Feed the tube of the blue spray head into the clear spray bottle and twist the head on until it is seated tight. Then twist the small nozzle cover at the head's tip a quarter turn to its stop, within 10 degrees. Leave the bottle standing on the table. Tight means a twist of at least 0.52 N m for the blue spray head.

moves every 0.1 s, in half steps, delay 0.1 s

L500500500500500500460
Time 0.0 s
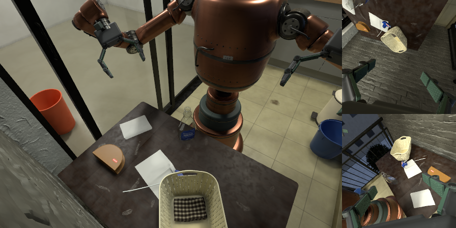C548 R448614415546566441413519454138e437634510 L583592339441562448571509430138e681615379

R506506500e500500511 L494506500500500500460
R515514499498502501500e499500528 L484518502499502498460
R527528499496502501500e503510539 L463540504498506494460
R535540498494504502500e514528535 L441562508497510491460
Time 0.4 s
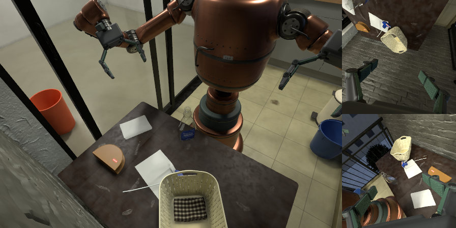C548 R450616415546566441413519454138e436634512 L582593339441562448571509430124e681615379

R544550497494504502500 L423582510496512489460
R547554496494504502500 L415592511498514488460
R552556497494504502500 L411598512498514488460
R552558499492504503500 L409598513498514488460
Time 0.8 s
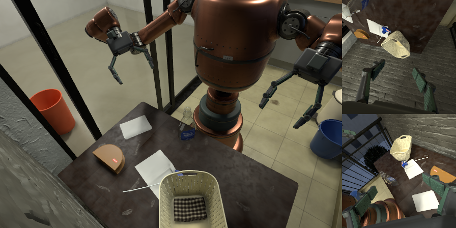C548 R457624414543565437412516456138e440640517 L569608340442566452566502425088e678615376

R554560498492504503500 L408598511495514487460e444528467
R554562496492504503500 L408598511495514487467
R554560496492504503500 L408598511495516487500
R554560496492504503500e549550525 L408598511498516488500
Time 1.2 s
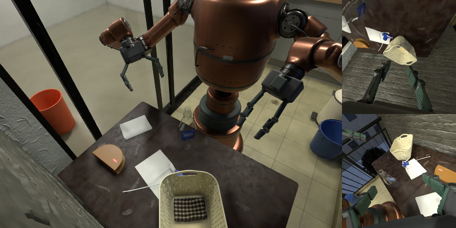C548 R467635414540563433410512458138e447649523 L552625342444569454560495420051e668619370

R554560498495504504500e551550525 L408598511498514488500
R554560496495504504500 L409598513498514488500
R554560496494504502500 L408598511495514487500
R554560496492504503500 L408598511495514487500
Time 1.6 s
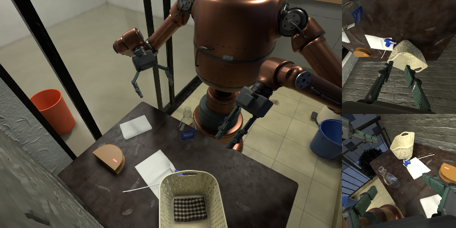C548 R477646413537561430409509460138e455658528 L536643344446573458552490415041e654627366

R554560498492504503500 L408598511495514487500
R554560498493504505500 L408598511495514487500
R554560496492504503500 L408600511495514487500
R554560496492504503500 L410600510497514486500
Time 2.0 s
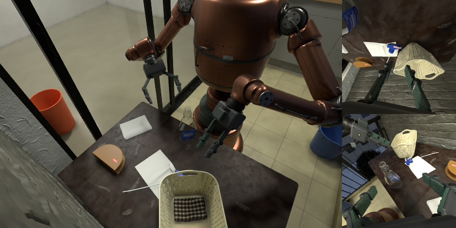C548 R486657413533559426408505462138e465665533 L520660345449576461543483411041e639635364

R552558497494504502500 L413598507498514488500
R550554497494504502500e564530526 L417596499497512491500
R546548499494504502500 L425592490498508494500
R540542499494504502500 L436588480499506496500
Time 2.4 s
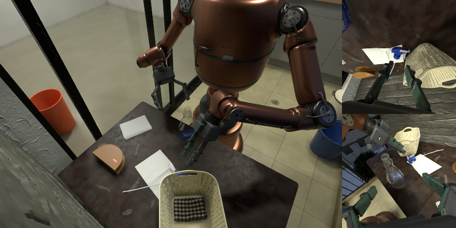C548 R495667412531556423407502464138e476671539 L505677346452580463535479409041e624641365

R532534500 L452572477
R525526498 L467554478
R515518499498500501500 L482532485
R508508499 L493514492
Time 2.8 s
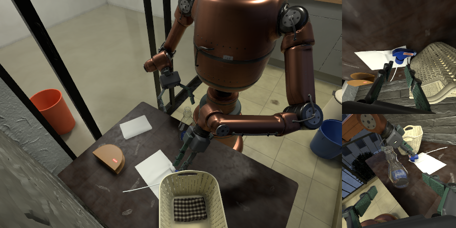C548 R501673412529555421406501466138e484674542 L496690342452580464533478408041e616644368

L497504499
hold
hold
L499502498
L494510496
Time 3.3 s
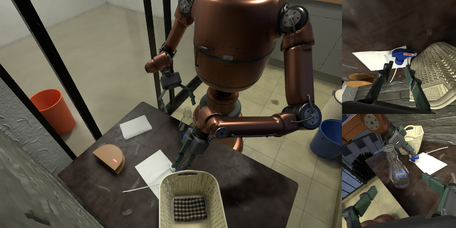C548 R501674412529554421406500466138e485674543 L496691341452580464533478408041e615645368

L488520489
L478536485
L473544478
L474544480
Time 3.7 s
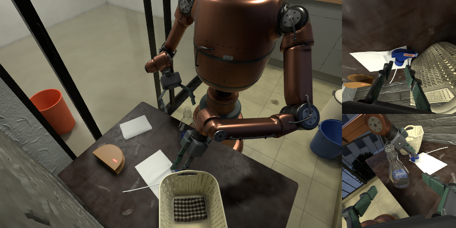C548 R501674412529554421406500466138e485674543 L494694340452580464533478408041e613646369

L477538483
L485526488
L488516491
L494506496
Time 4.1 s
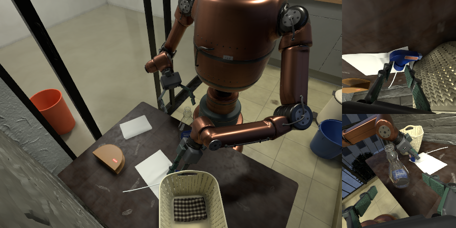C548 R501674412529554421406500466138e485674543 L490701337452580464533478408041e608647370

hold
hold
L502500499498500501460
hold
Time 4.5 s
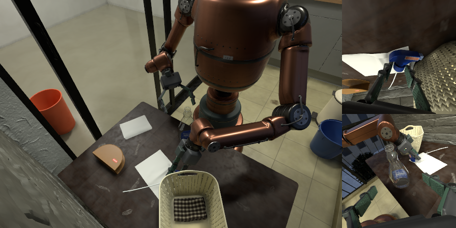C548 R501674412529554421406500466138e485674543 L489702336452580464533478408041e608647370

hold
hold
hold
hold
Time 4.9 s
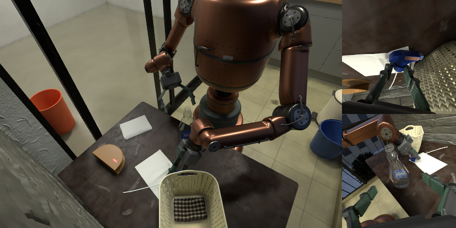C548 R501674412529554421406500466138e485674543 L489702336452579463533478408034e608647370

hold
hold
L499490509
L498478520e499504503
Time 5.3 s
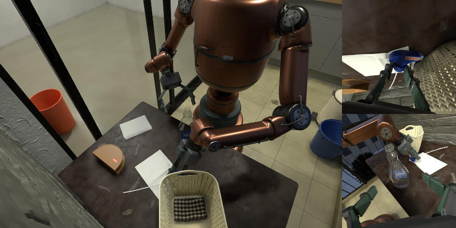C548 R501674412529554421406500466138e485674543 L489702336452580463533478408034e608647370

L497456539
L497436552501498497500
L497416552502492495500
L499402540507486489500
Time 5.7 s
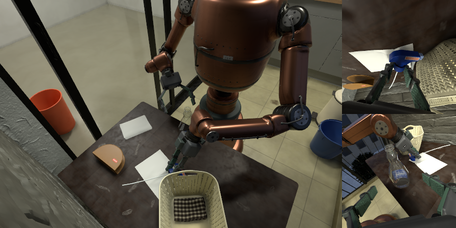C548 R501674412529554421406500466138e485674543 L489694343452580463533478408034e608647371

L500390523509476482500
L501384508510470475500
L502380499514464472500e402400462
L505382496515464471500e406372456
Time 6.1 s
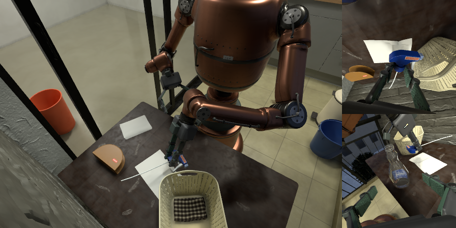C548 R501674412529554421406500466138e485674543 L489675346466586462544478413034e598640367

L508384497516462473500e416348455
L509388497517462475500e424344465
L512392498519462476500e433352479
L513398502522462478500e440366491
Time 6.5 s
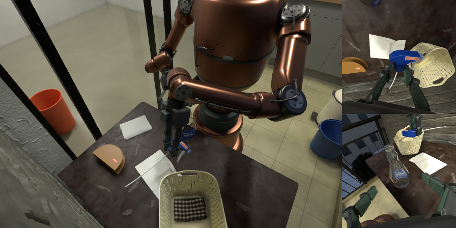C548 R501674412529554421406500466138e485674543 L490656346488593465559478422034e584616359

L515402505522464479500e448382501
L516408509522464479500e450390509
L517412511523464481500e456398513
L517418511524464483500e461404516
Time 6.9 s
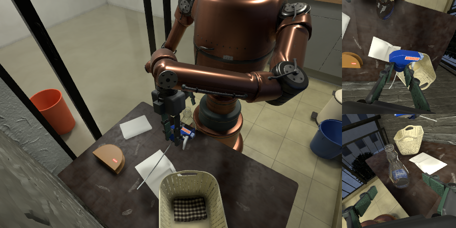C548 R501674412529554421406500466138e485674543 L492639347507597478573480434034e574594358

L517422513524464485500e468414518
L520426516526464484500e475424519
L521430518527462486500e481434519
L522434522528462488500e484438516
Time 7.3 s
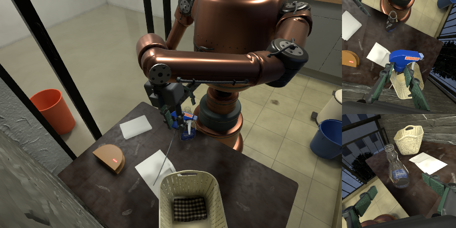C548 R501674412529554421406500466138e485674543 L496625350520598496584481449034e568578361

Re500500500 L523438524526464491500e494440513
Re499502498 L524442526527464493500e501444510
L522446526530464494500e512454504
L521450531530464496500e516464498
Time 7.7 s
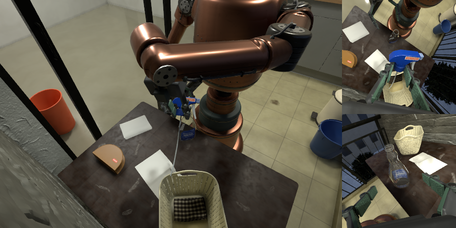C548 R501674412529554421406500466138e485674543 L499616353523596515592483464034e567568364

L522454533531464498500e528474490
L523458536531464498500e541482484
L521460537532464500500e552488478
L523464541530464502500
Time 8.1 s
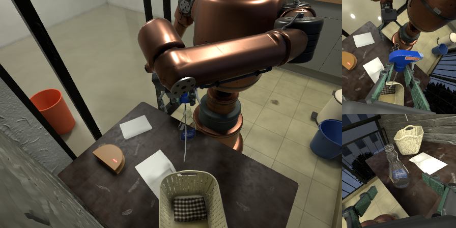C548 R501674412529554421406500466138e485674543 L503607359519591536598486483034e571562362

L521468541531462504500
L521472543532462506500
L520476546532464506500
L521478548530464508500
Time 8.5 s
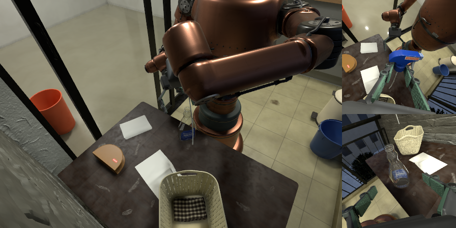C548 R501674412529554421406500466138e485674543 L507601367505582557599490506034e583563357

L520480550529464511500
L517482549528464514500
L516486552528464514500
L514490552529464515500e606544482
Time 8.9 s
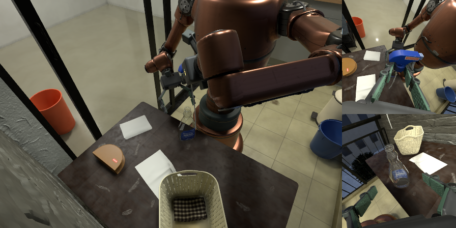C548 R501674412529554421406500465138e485674543 L510598375486571569596494526034e600568351

L515494554527464516500e608548488
L514496552526464519500
L512496553522464520500
L511498549520466521500
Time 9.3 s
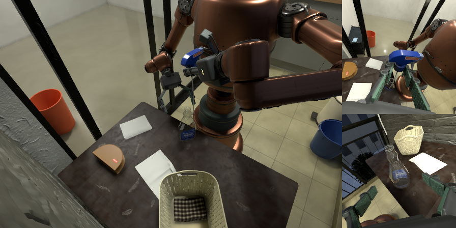C548 R501674412529554421406500465138e485674543 L512596385463557574589497546034e619575349

L508498542516474516500
L505500528513482512500
L503500516
L500500506
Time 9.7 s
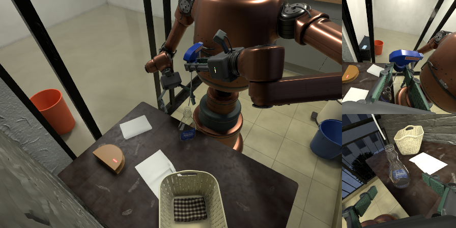C548 R501674412529554421406500466138e485674543 L513596391447546571580500560034e633580350

hold
hold
L500504500498500501500
L501512502
L501526502496500501500
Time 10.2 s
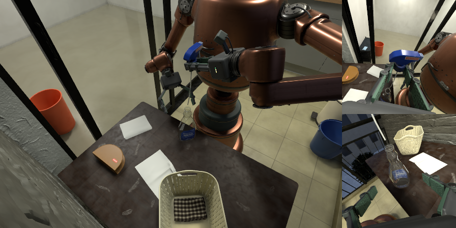C548 R501674412529554421406500466138e485674543 L513596392447545571580500560034e635581351

L498540501
L493558498
L490574497
L490588495
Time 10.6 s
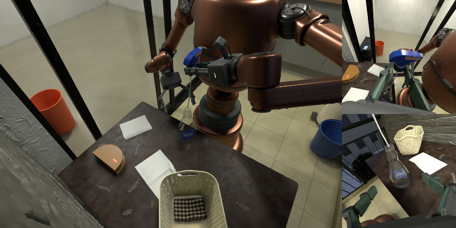C548 R501674412529554421406500466138e485674543 L513603392446546571580501560034e635583351

L490598495
L490606495
L492612496
L497616499
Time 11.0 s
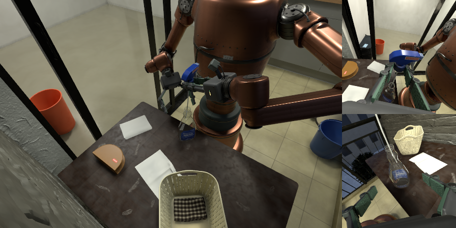C548 R501674412529554421406500466138e485674543 L511617391447546571580501560034e634592350

L500616500
L500608500
L500594500
L500566500
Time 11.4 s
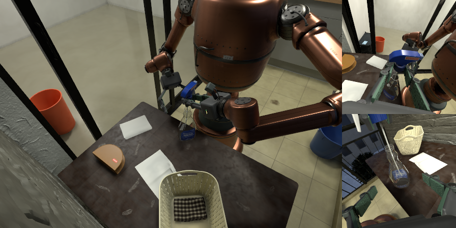C548 R501674412529554421406500466138e485674543 L511640391446546571580501560034e633603352

L500542500
hold
hold
hold
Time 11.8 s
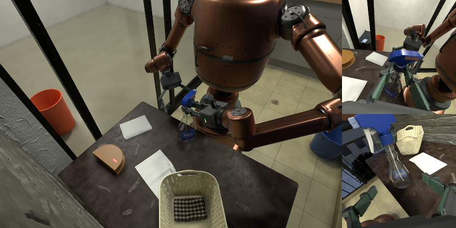C548 R501674412529554421406500466138e485674543 L510649391446546571580501560034e632608352

hold
hold
L503500501
L503502501
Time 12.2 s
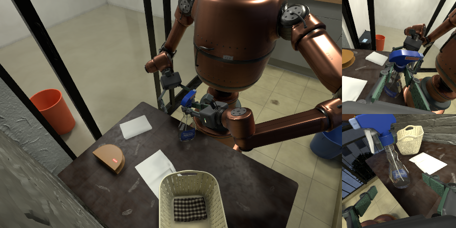C548 R501674412529554421406500466138e485674543 L510649391446546571580501560034e632607352

L503506501
L501510502
L500510500
L500510500
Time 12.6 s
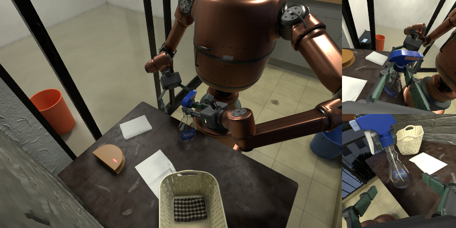C548 R501674412529554421406500466138e485674543 L511650391446546571580502560034e633608352

L500510500
L501510502
hold
hold
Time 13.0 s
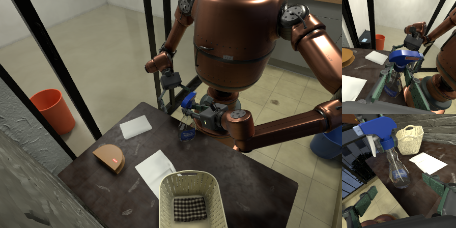C548 R501674412529554421406500466138e485674543 L511652391446546571580501560034e632609353

hold
R504518488 L500500500
R510540473 L500502500
R520570453 L500504500
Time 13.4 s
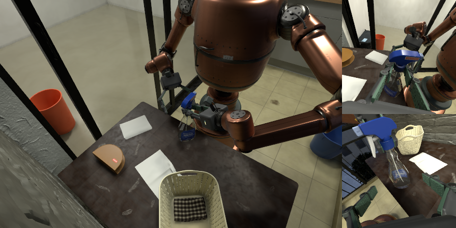C548 R502675411529554421406500466138e485674543 L511652391446546571580501560034e632609353

R525584438500502500478 L502504499
R527580431 L502504499
R525562432 L500504500
R521540444 L500504500
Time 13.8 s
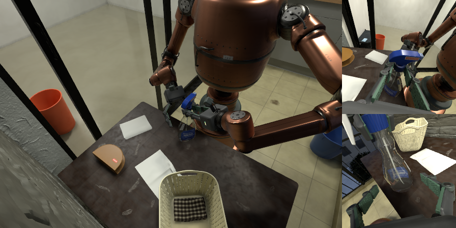C548 R506689400529554421406500466126e490677537 L511653391446546571580501560034e632610353

R515524459501500502460e515512459
R509510476501500502460 L501504502
R505504490500500500460 L501504502
R501502497500500500460 L500504500500512500500
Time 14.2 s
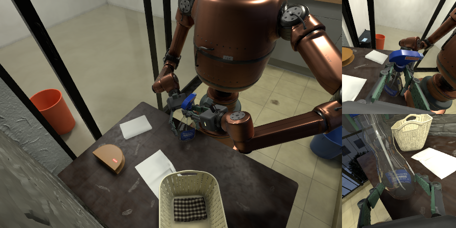C548 R509693393528555421406500466101e493679530 L511654391446546571580501560034e632610353

R500500500500500500460 L497504499500524500500
R501500502500500500490 L496504499500538500500
R500500500500500500490 L494504500500544500500
R500500500500500500490 L494504500500548500500
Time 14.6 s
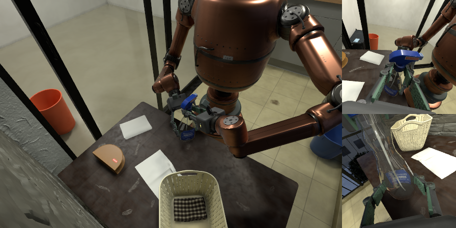C548 R509693393528555421406500466089e493680529 L511654390455546577587501550034e626611352

R500500500500498500490 L494504500498550501500
R500500500500498500490 L494504502500550500500
R500500500501498502490 L494504502500546500500
R500500500501500502490 L497504503501532502500
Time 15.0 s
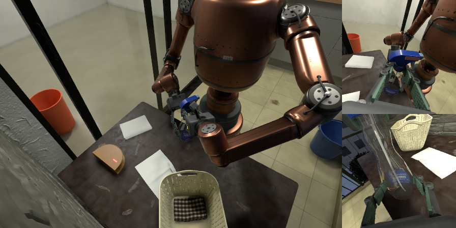C548 R509693393529554421406501466084e493680529 L509654390483546587598501519034e607610352

hold
hold
hold
L501504502
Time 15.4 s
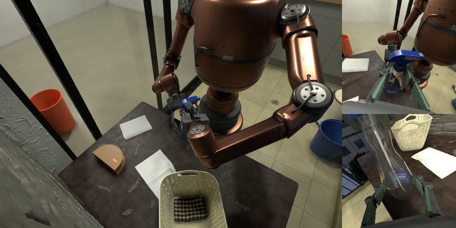C548 R509693393528555421406500466084e493680529 L509654390491546588600501509034e598610353

L501504502500500500510
L501504502500500500508
hold
hold
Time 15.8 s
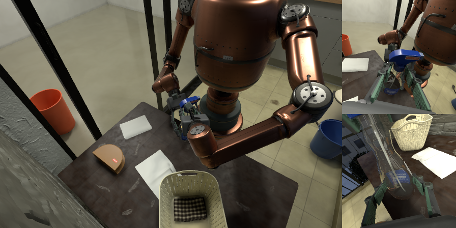C548 R509693393529555421406500466084e493680529 L509654390492546588600501509042e598610353

L499498498
L502492487
L503482473500500500508
L504470456498502501500
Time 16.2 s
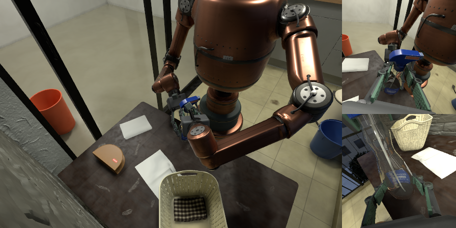C548 R509693393529555421406500466084e493680529 L509654389491546588600501509042e598610353

L504460446496506501500
L504450456488514502500
L502446476479522501500
L501442497473528501500
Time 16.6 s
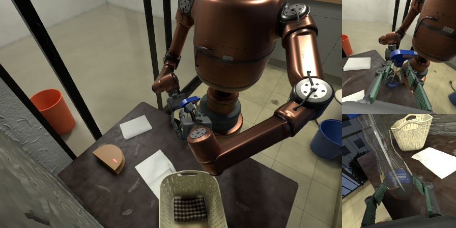C548 R509693393529555421406500466084e493680529 L510647381495549587600502504050e596606352

L502442506470532500500
L501444508469532502500
L499448509470534504500
L500462513471534508500
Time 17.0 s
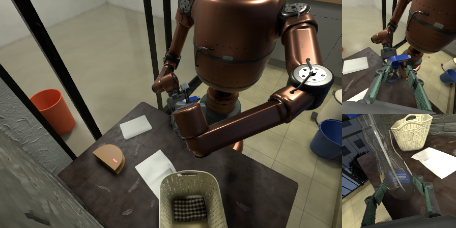C548 R509693393529555421406500466084e493680529 L510637381510564576599502485050e589593352

L500478517472534510500
L500488519473534514500
L500492519473534514500
L500492519473534514500
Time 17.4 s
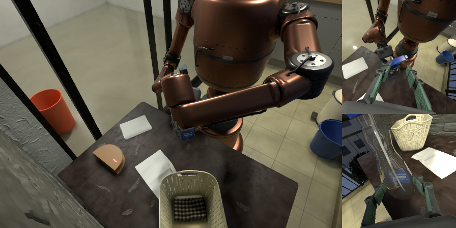C548 R509693393529555421406500466084e493680529 L510633384520577560593504464050e584584354

L498492520473534514500
L498492518474534516500
L498492518474534516500
L498492518476534515500
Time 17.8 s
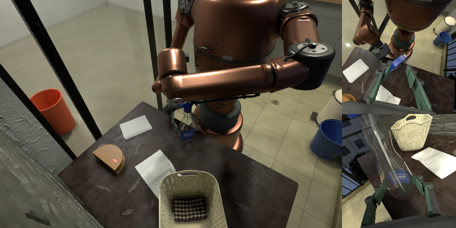C548 R509693393529555421406500466084e493680529 L510631387523588542583504445050e581577355

L498492518476534515500e493460509
L497496516478534516500e496462508
L498500513479534518500
L500504511484534520500
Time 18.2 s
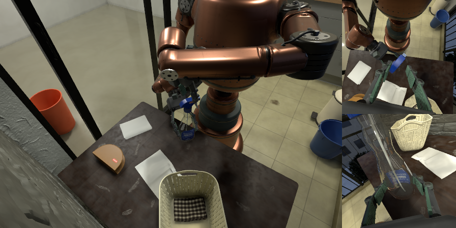C548 R509693393529555421406500466084e493680529 L509630390522595523570502428050e580570356

L499506509485536522500
L499506509486536522500
L499506509486538522500
L499506509486536522500
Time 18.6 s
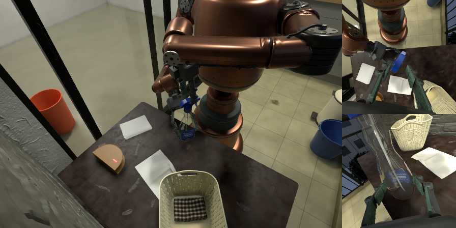C548 R509693393528555421406500466084e493679529 L509631392513599510552502415050e582566356

L498510507488534521500
L499528504491528516500
L499546504494520513500
L499556503
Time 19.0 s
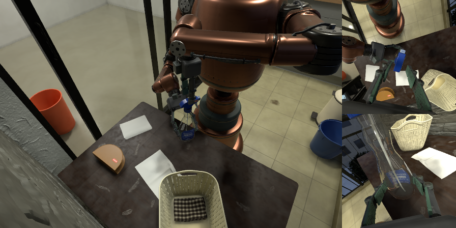C548 R509693393528555421406500466084e493679529 L509634393502600501533500406050e586566355

L501550502
L500532500
hold
hold
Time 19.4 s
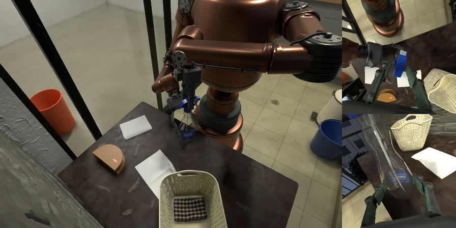C548 R509693393528555421406500466084e493679529 L509643393500600500531500405050e586570354

L500500500500500500460
L500500500500500500460
L500500500500500500460
L501498502500500500460
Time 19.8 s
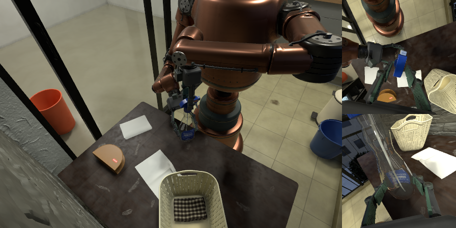C548 R509693393528555421406500466084e493679529 L509643393500600500531500405041e586571354

L501498502500500500463
hold
hold
hold
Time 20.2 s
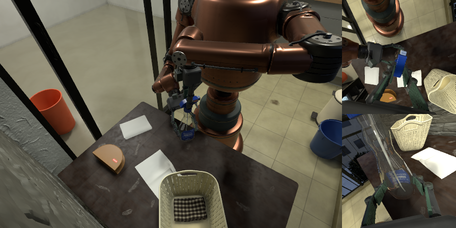C548 R509693393528555421406500466084e493679529 L509643393500600500531500405023e586571354

hold
hold
hold
hold
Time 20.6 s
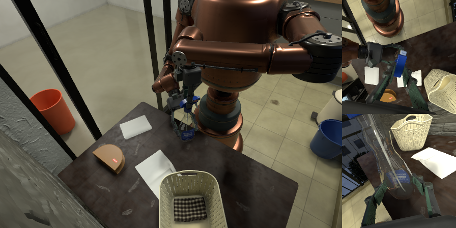C548 R509693393528555421406500466084e493679529 L509643393500600500531500405022e586570354

hold
hold
hold
hold
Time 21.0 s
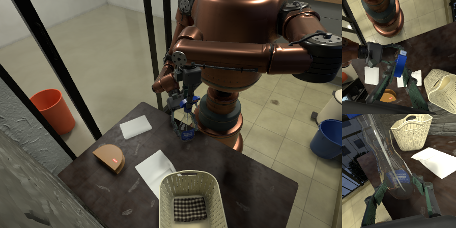C548 R509693393528555421406500466084e493679529 L509643393500600500531500405022e586571354

L500498500500546500500
L500498500500592500500
L500498500500628500500
L500498500500636500500
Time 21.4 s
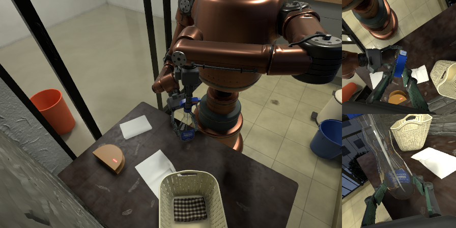C548 R508693393528555421406500466084e493679529 L509643393500600500499500400022e586571354

L503498501500636500500
L503498501500636500500
L501498502500636500500e498502501
L500498500500638500500
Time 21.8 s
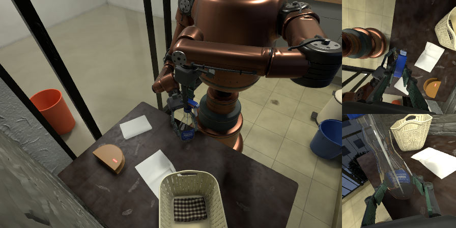C548 R509693393528555421406500466084e493680529 L509643393500600500426499433022e586574354

L500498500500638500500
L500498500502638499500
L500498500499636498500
L501498502499636498500
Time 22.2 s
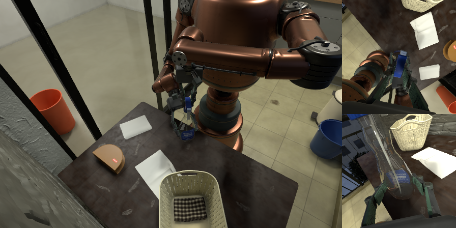C548 R508693393528555421406501466084e493679529 L509643393499600500401499510022e586575354

L501498502499636498500
L503498501501636497500
L502498499501636497500
L500498500501630497510
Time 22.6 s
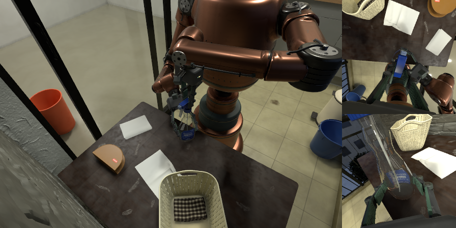C548 R509693393529555421406501466084e493679529 L509643393499600500440500580022e586577353

L500498500499592498500
hold
hold
L500494500500502500509
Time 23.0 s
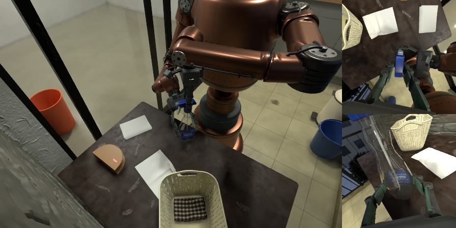C548 R509693393528555421406500466084e493679529 L509643393500600500486500599033e586578353

L501464502
L501436502500492500500
L500438500500456500500e501460504
L502466499502414499500e501468504
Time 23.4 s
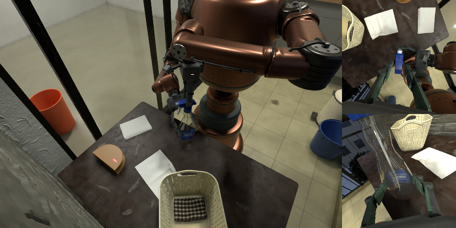C548 R509693393528555421406500466084e493679529 L509636393500600500485500599042e586576354

L502492499502384499500
L500500500500374500500
L500500500500372500500
L500500500500372500500
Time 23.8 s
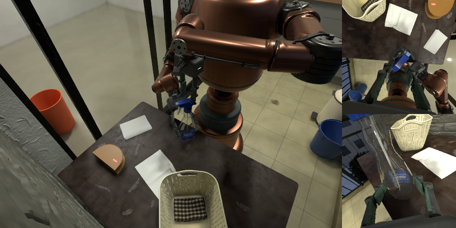C548 R509693393528555421406500466084e493679529 L509634393500600500426500567042e586571354

L500500500500370500500
L500500500500370500500
L501500502500372500500e503482503
L501500502500372500500
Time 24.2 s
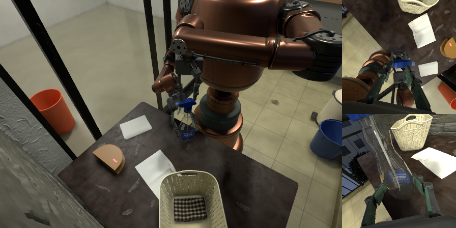C548 R509693393528555421406500466084e493679529 L509634393500600500400500495042e586569354

L500500500500372500500
L500498500500372500500
L500498500500372500500
L500498500500372500500
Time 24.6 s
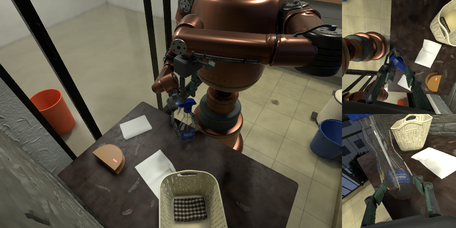C548 R509693393528555421406500466084e493679529 L509634393500600500433500426042e586566355

L502500499500370500500
L502506499500378500500e501484504
L500536500500414500500
L500564500
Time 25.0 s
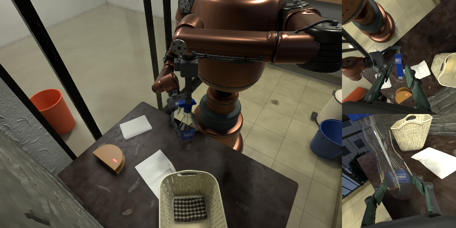C548 R509693393528555421406500466084e493679529 L509634393500600500503500400042e587564355

L501562502
hold
hold
L500498500499500503460
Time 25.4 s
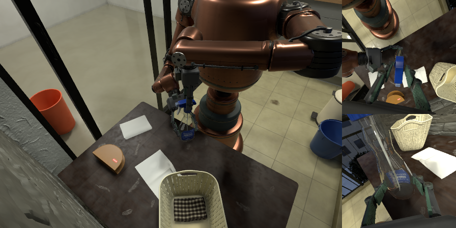C548 R509693393529555421406500466084e493680529 L509643393500600500513500401042e586568355

L500500500500500500460
L500500500500500500460
L500500500500500500463
hold
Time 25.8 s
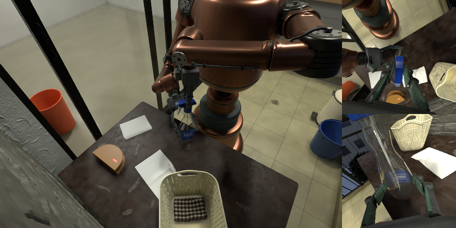C548 R509693393528555421406500466084e493680529 L509643393500600500513500401029e586568355

hold
hold
hold
hold
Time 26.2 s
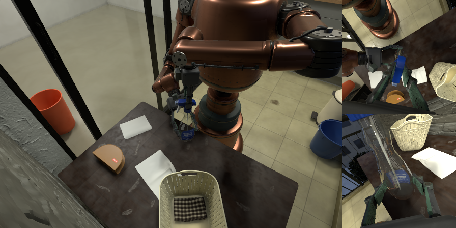C548 R509693393528555421406500466084e493680529 L509643393500600500513500401023e586568355

hold
L500498500500542500500
L500498500500584500500
L500500500500618500500
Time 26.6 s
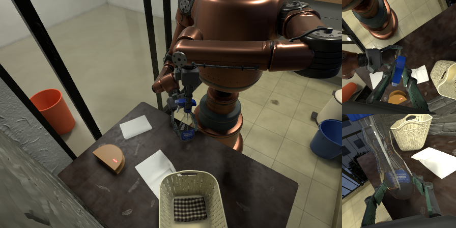C548 R508693393528555421406500466084e493680529 L509643393500600500501500400022e586568355

L500500500500624500500e497510499
L501500502500624500500
L501500502500624500500
L503500501500624500500
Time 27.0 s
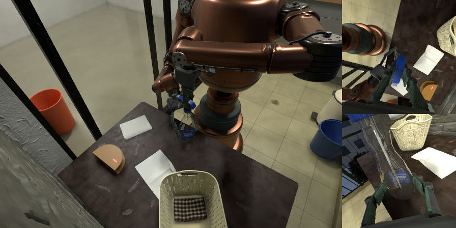C548 R508693393528555421406501466083e493680529 L509643393500600500433500426022e586570354

L502500499500624500500
L500500500500624500500
L500500500499624498500e496504501
L501500502499624498500
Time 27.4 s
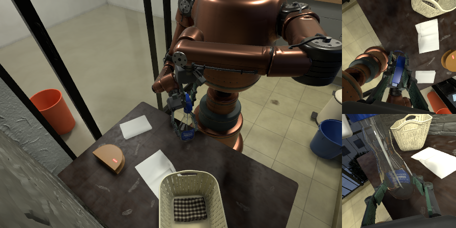C548 R508693393528555421406501466084e493680529 L509643393499600500400499491022e586573354

L501500502499624498500
L503500501499624498500
L500500500501624497500
L500500500501624497500
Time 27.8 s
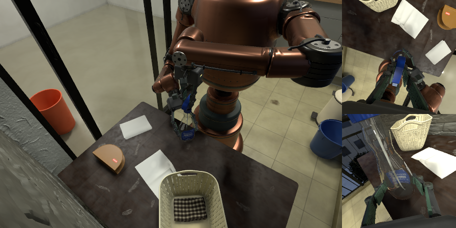C548 R509693393529555421406501466084e493679530 L509643393499600500422500562022e586574354

L500498500499624498500
L501500502499624498500
L500500500499618498510
L500500500499582498500
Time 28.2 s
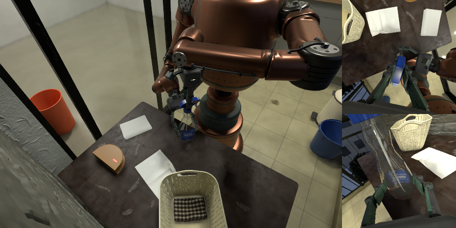C548 R508693393529554421406501466084e493679530 L509644393499600500485500599023e586576353

L500498500499542498500
hold
L500494500500502500510
L502464499
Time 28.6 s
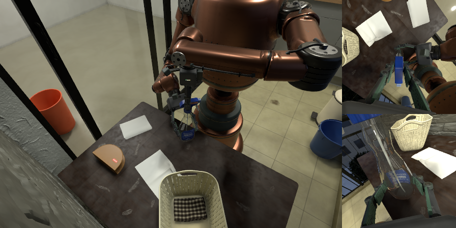C548 R509693393528555421406500466084e493679530 L509643393500600500513500599034e586576354

L502436499500492500500
L500438500500456500500e505460502
L501466502500414500500e501466504
L501492502502384499500
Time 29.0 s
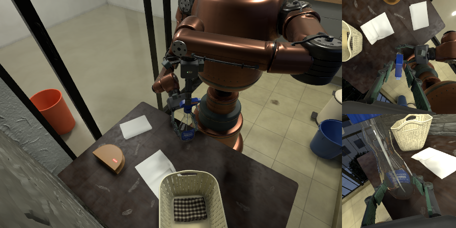C548 R509693393528555421406500466084e493679530 L509635393500600500499500600042e586572354

L500498500500374500500
L500498500500372500500
L500500500500372500500
L500500500500370500500
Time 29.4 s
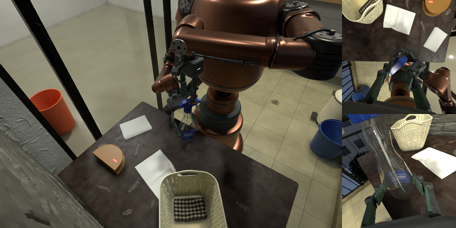C548 R509693393528555421406500466084e493680529 L509634393500600500430500572042e586569354

L500500500500370500500
L500500500500372500500e501480504
L500500500501372502500
L500500500501372502500
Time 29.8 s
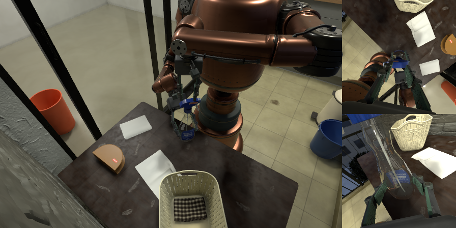C548 R509693393528555421406500466084e493680529 L509634393500600500400500501042e586567355

L500500500500372500500
L500498500500372500500
L501498502500372500500
L501500502500372500500e503480503
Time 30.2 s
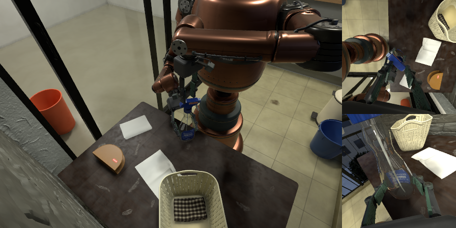C548 R509693393528555421406500466084e493680529 L509634393500600500428500430042e586564355

L501506502500378500500
L500536500500414500500
L500566500
L502562499
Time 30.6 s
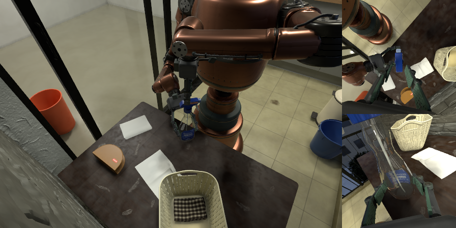C548 R509693393528555421406500466084e493679529 L509637394500600500486500401042e586561356

hold
L500506500501500502500
L501498502500500500460
L500500500500500500460
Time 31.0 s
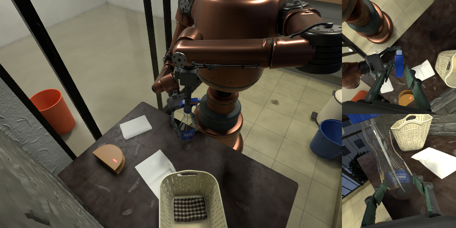C548 R509693393528555421406500466084e493679529 L509644393500600500487500401042e586565355

L500498500500500500460
L500500500500500500462
hold
hold
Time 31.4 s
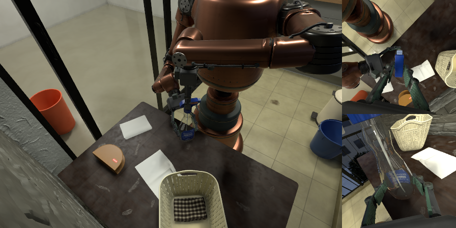C548 R508693393528555421406500466084e493679529 L509644393500600500488500401030e586565355

hold
hold
hold
hold
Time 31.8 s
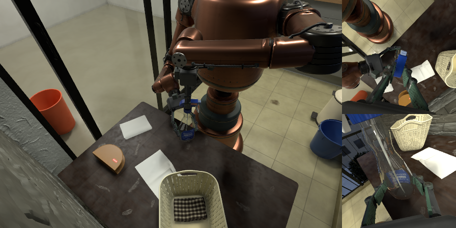C548 R508693393528555421406500466084e493679529 L509644393500600500488500401022e586565355

L500498500500542500500
L500498500500582500500
L500498500500614500500e503506497
L500498500500620500500
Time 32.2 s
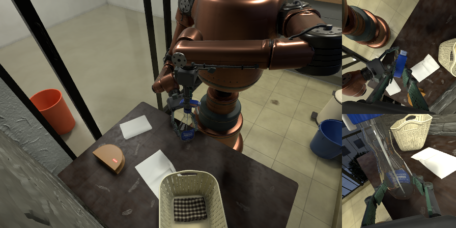C548 R508693393528555421406500466084e493679529 L509644393500600500468500405022e586566355

L501498502500622500500
L501500502500622500500
L500500500500620500500
L500498500502620499500
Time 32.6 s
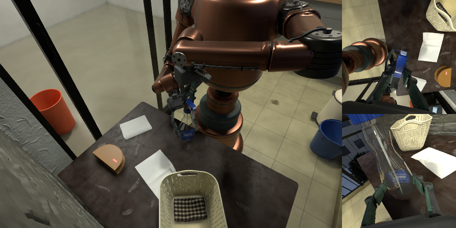C548 R508693393528555421406500466084e493679529 L509644393500600499409499460022e586568355

L500498500502620499500
L501498502502622499500
L501498502500622500500e500504500
Re500502500 L501498502500616500500
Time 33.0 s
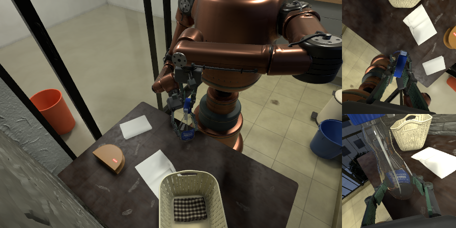C548 R508693393528555421406501467084e493679529 L509644393499600500405499531022e586571354

L503498501501582497500
R503504501501496502490 L502502499499544498500
R500502500499496503490
R498502501499498503490
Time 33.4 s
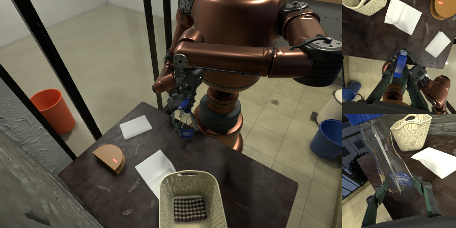C548 R509693393528554421406501467079e494680529 L508644394498600502427497569022e587573354

R499502503501498502490
R499502503501498502500
hold
hold
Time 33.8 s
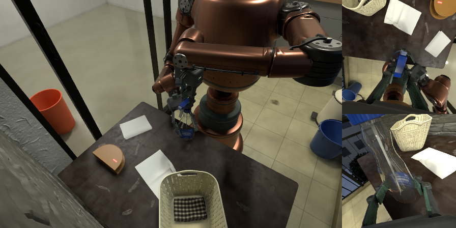C548 R509693393529554421406501467077e493680529 L508644394498600502428498569022e587573354

hold
R498502501501498502526
hold
hold
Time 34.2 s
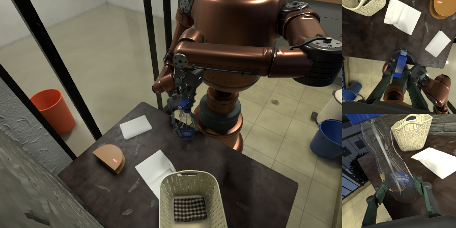C548 R509693393529554421406501466081e493680529 L509644393499600501428498570022e587573354

hold
hold
hold
R501498502501492502500 L502498499500502500500
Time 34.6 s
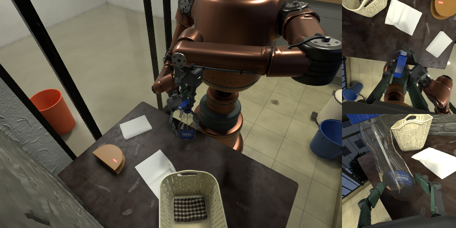C548 R508693393529554421406500466104e493679529 L509644393500600500428500570022e586572354

R501498502500476500500 L500498500500508500500
R499498503500462500500 L500498500500514500500
R498498501500456500500 L500500500500516500500
R498498501500454500500 L500500500500516500500
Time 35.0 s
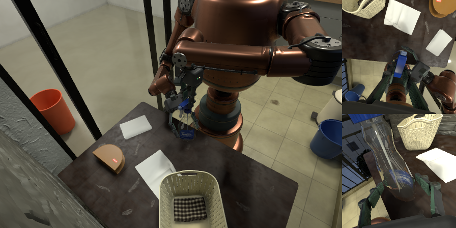C548 R509693393538555425411500455104e486677527 L509644393500600500431500572022e586572354

R499496503500454500500e447476453 L503498501500516500500
R499496503500454500500 L500498500500516500500
R499496503500454500500 L500498500500516500500
R499498503500454500471 L500498500500516500500
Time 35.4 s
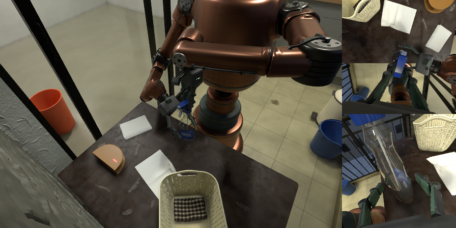C548 R508693393559555441429500430104e476673519 L509644393500600500440500580022e586573354

R498498501500454500500 L501498502500516500500
R498498501500454500500 L500498500500516500500
R498498501500454500500 L500498500500516500500
R498498501500462500500 L500500500500512500500
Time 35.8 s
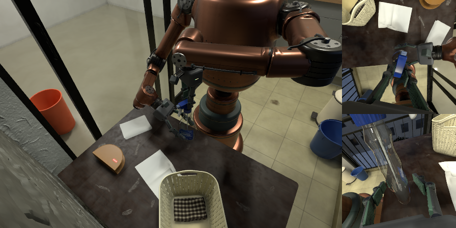C548 R508693394573554459452500412085e469668508 L509644393500600500448500585022e586573354

R500498500500478500500
hold
hold
R500500500500500500460
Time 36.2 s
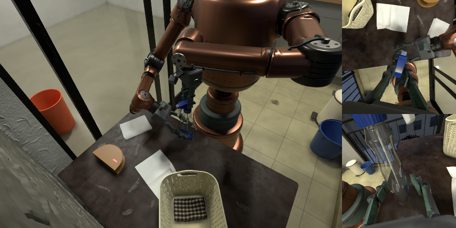C548 R508692394578554470464500407075e466664500 L509644393500600500451500587022e586573354

R500500500500500500460
R500500500500500500460
R501500502500500500460
R501500502500500500460
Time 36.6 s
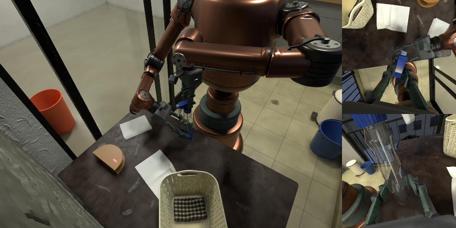C548 R508692394578554470464500407057e466664500 L509644393500600500451500587022e586573354

R500500500500500500460
R500500500500500500490
R500500500500500500490
R500500500500500500490
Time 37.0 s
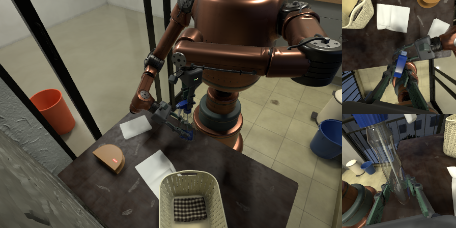C548 R508692394578554470464500407049e466664500 L509644393500600499451500587022e586573354

R500500500500500500490
hold
hold
L503498501502544499500
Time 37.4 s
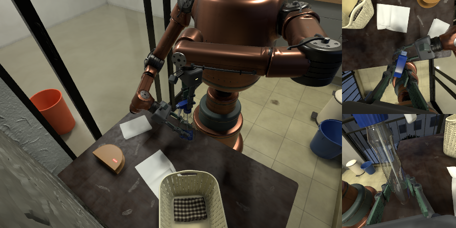C548 R508692394578554470464500407047e466664500 L509644393500600499451500587022e586573354

L503498501502580499500
L503498501502580499500e500502500
R500500500501494502500 L501498502
hold
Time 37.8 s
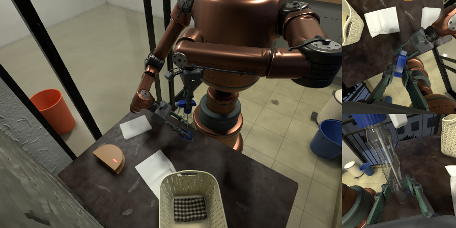C548 R507692394578554467460500408047e466665501 L509644393499600500482500598023e586574354

hold
R503500501
hold
hold
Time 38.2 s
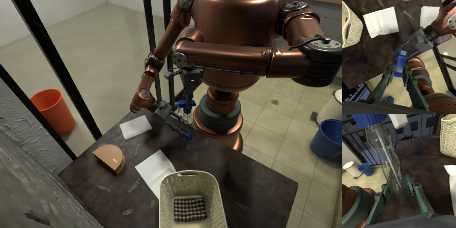C548 R507692394577554466460500408047e466665502 L509644393499600500483500599023e586573354

R503500501501490502519
hold
hold
R500498500500494500500
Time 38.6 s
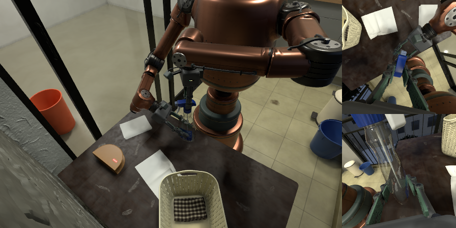C548 R508693394578555468462500407056e466665501 L509644394500600500488500599023e586573354

hold
R501500502
R493494505504500499517
R478482510511502494500
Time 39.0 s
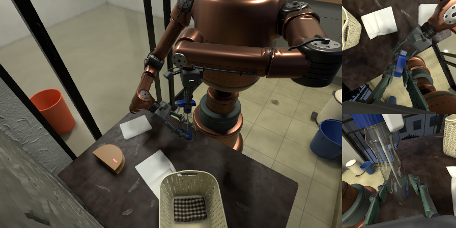C548 R508692394578554470464500407066e466664500 L509644393500600500488500599023e586573354

R452464519519504489500
R430446529529504481500e464470489
R418436533537506479500e459464485 L500498500500512500500
R421434530541506477500 L500498500500536500500
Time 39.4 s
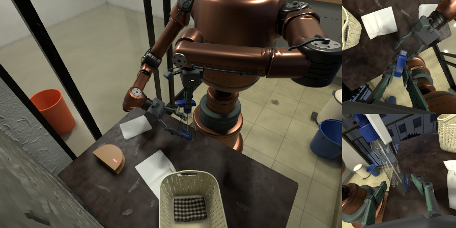C548 R499686397582552475462515409083e462661499 L509644393500600500488500599023e586573354

R440438521541506477460 L500498500500544500500
R461446509540506475460
R481452500540506475460 L501500502500512500500
R490456495541506477460
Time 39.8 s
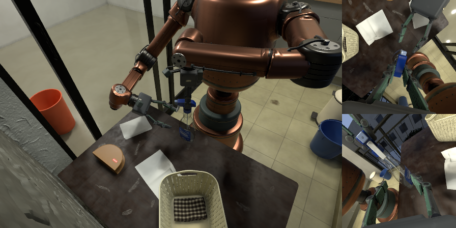C548 R488675400588545483463542417076e455655495 L509644393500600500508500600023e586574354

R494456494541506477464
R494456494539506478500
R492456494539508478500e488476472
R492456494539508478500e488474477
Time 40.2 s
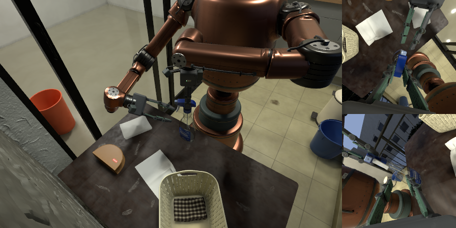C548 R487668399593536490467566432041e454651488 L509644393500600500509500600023e586574354

R490454495541508477500e490478478
R492454494540506475500e496482476
R493456492540506475500e491480480
R493456492540506475500e490480484
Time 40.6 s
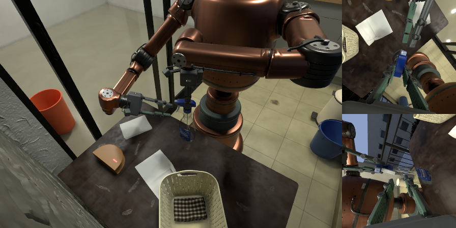C548 R485660398597524494476585453036e453647484 L509644393500600500509500600023e586574354

R491456493539508478500
R492454494539508478500
R491454493539508478500
R491454493540506475500
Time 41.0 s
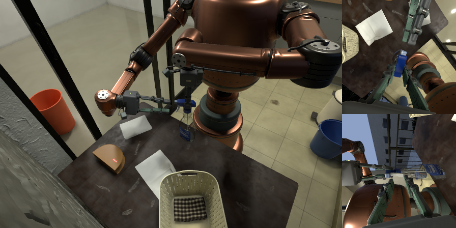C548 R484653397599514494485595473036e451644482 L509644393500600500509500600023e586574354

R492460494536506477500
R494468496529504481500
R495478498519504489500
hold
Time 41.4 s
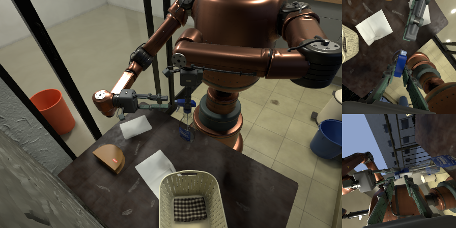C548 R482646396600502492497600496036e452644481 L509644393500600500509500600022e586574354

hold
hold
R515500499
R530500496
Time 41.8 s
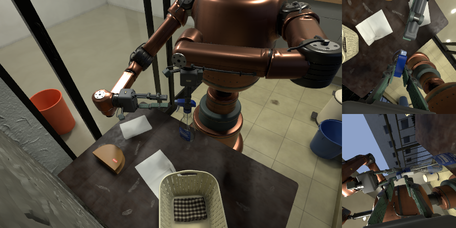C548 R482644396600500491500600500036e452644481 L509644393500600500509500600022e586574354

R545498495
R549498494
R541498496
R529500498
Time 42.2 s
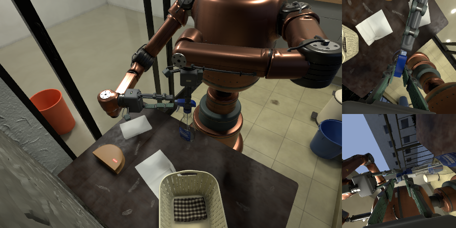C548 R489644395600501491499600500036e453647482 L509644393500600500509500600022e586574354

R515500499
hold
hold
R500498500500500500464
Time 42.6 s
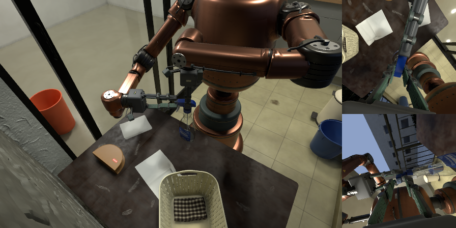C548 R492644394600501491499600500036e454648483 L509644393500600500509500600022e586574354

hold
hold
hold
hold
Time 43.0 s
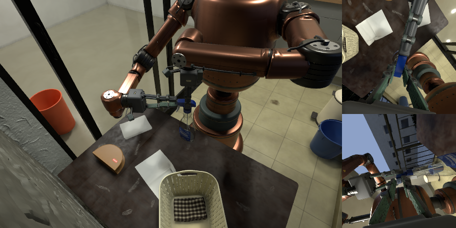C548 R492644394600501491499600500019e454648483 L509644393500600500509500600022e586574354

hold
hold
hold
R501500502494500500500
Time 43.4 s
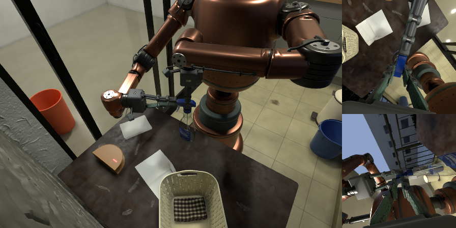C548 R492644394600501491499600500014e454648483 L509644393500600500509500600022e586574354

R501500502456500503500
R501500502413500507500
R502500499381500512500
R502500499371500513500
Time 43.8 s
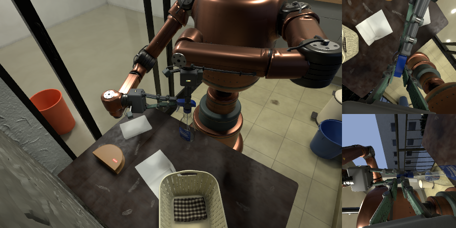C548 R492644395600500491497595469014e455649482 L509644393500600500509500600022e586574354

R502500499369500514500
R500500500369500514500
R500502500369500514500
R500502500377500513500e505502496
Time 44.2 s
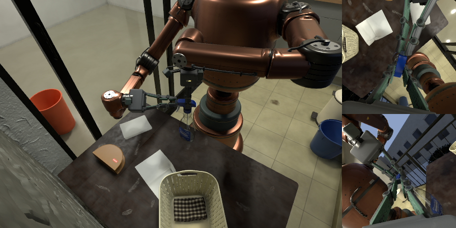C548 R492644394600499491492544410014e459651481 L509644393500600500508500600022e586574354

R500502500415500511500
R500502500456500507500
hold
hold
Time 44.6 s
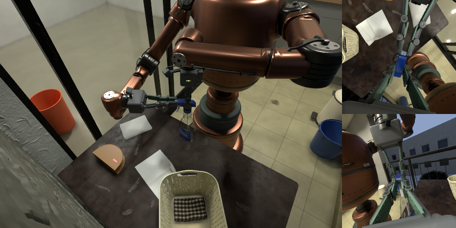C548 R492644395600499491491498400014e460652480 L509644393500600500508500600022e586574354

hold
R501500497499500503511 L500498500500500500511
hold
hold
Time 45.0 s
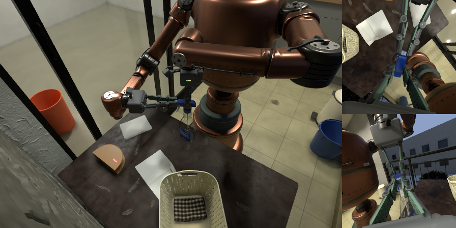C548 R492644394600499492492498400018e460652480 L509644393500600500508500600025e586574354

hold
R499500503498502501515 L502498499500502500516
R486500503 L502488499
R470500504 L502474499
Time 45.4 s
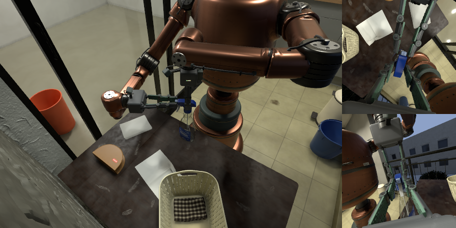C548 R492644394600500491491497400029e460652480 L509644393500600500509500600037e586574354

R447498506e469468496 L501450502
R431498507e463456492 L501430502
R433500509e465458491 L500418500
R447498506e475466490 L500418500
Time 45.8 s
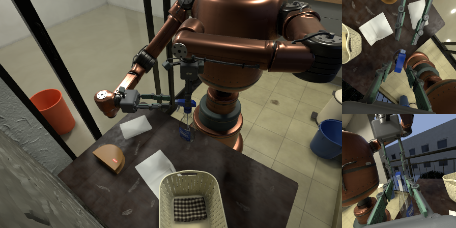C548 R482644395600500491491496400040e456648480 L509635393500600500509500600050e586570354

R472500504e483480495 L500432500
L501450502
L501472502
hold
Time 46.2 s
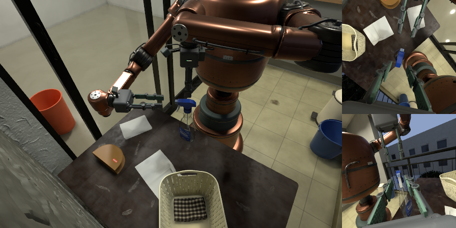C548 R477644396600500491491496400040e452643479 L509623393500600500509500600050e587564355

hold
hold
hold
hold
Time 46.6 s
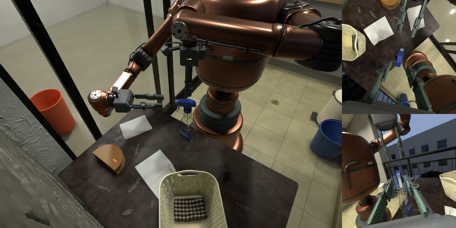C548 R477644396600500491491496400040e452643479 L509623393500600500509500600050e587563355

hold
hold
hold
hold
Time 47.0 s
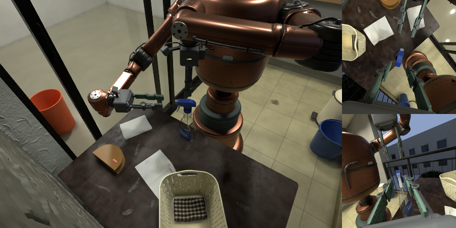C548 R477644396600500491491496400040e452643479 L509623393500600500509500600050e587563355

hold
hold
hold
hold
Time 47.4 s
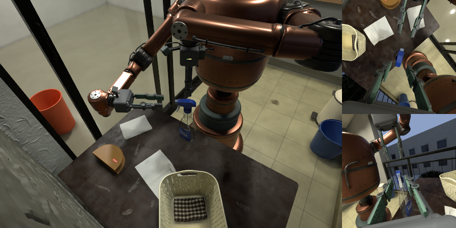C548 R477644396600500491491496400040e452643479 L509623393500600500509500600050e587563355

hold
hold
hold
hold
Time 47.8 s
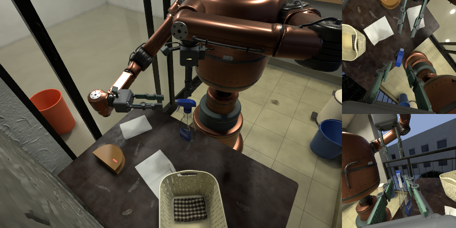C548 R477644396600500491491496400040e452643479 L509623393500600500509500600050e587563355

done
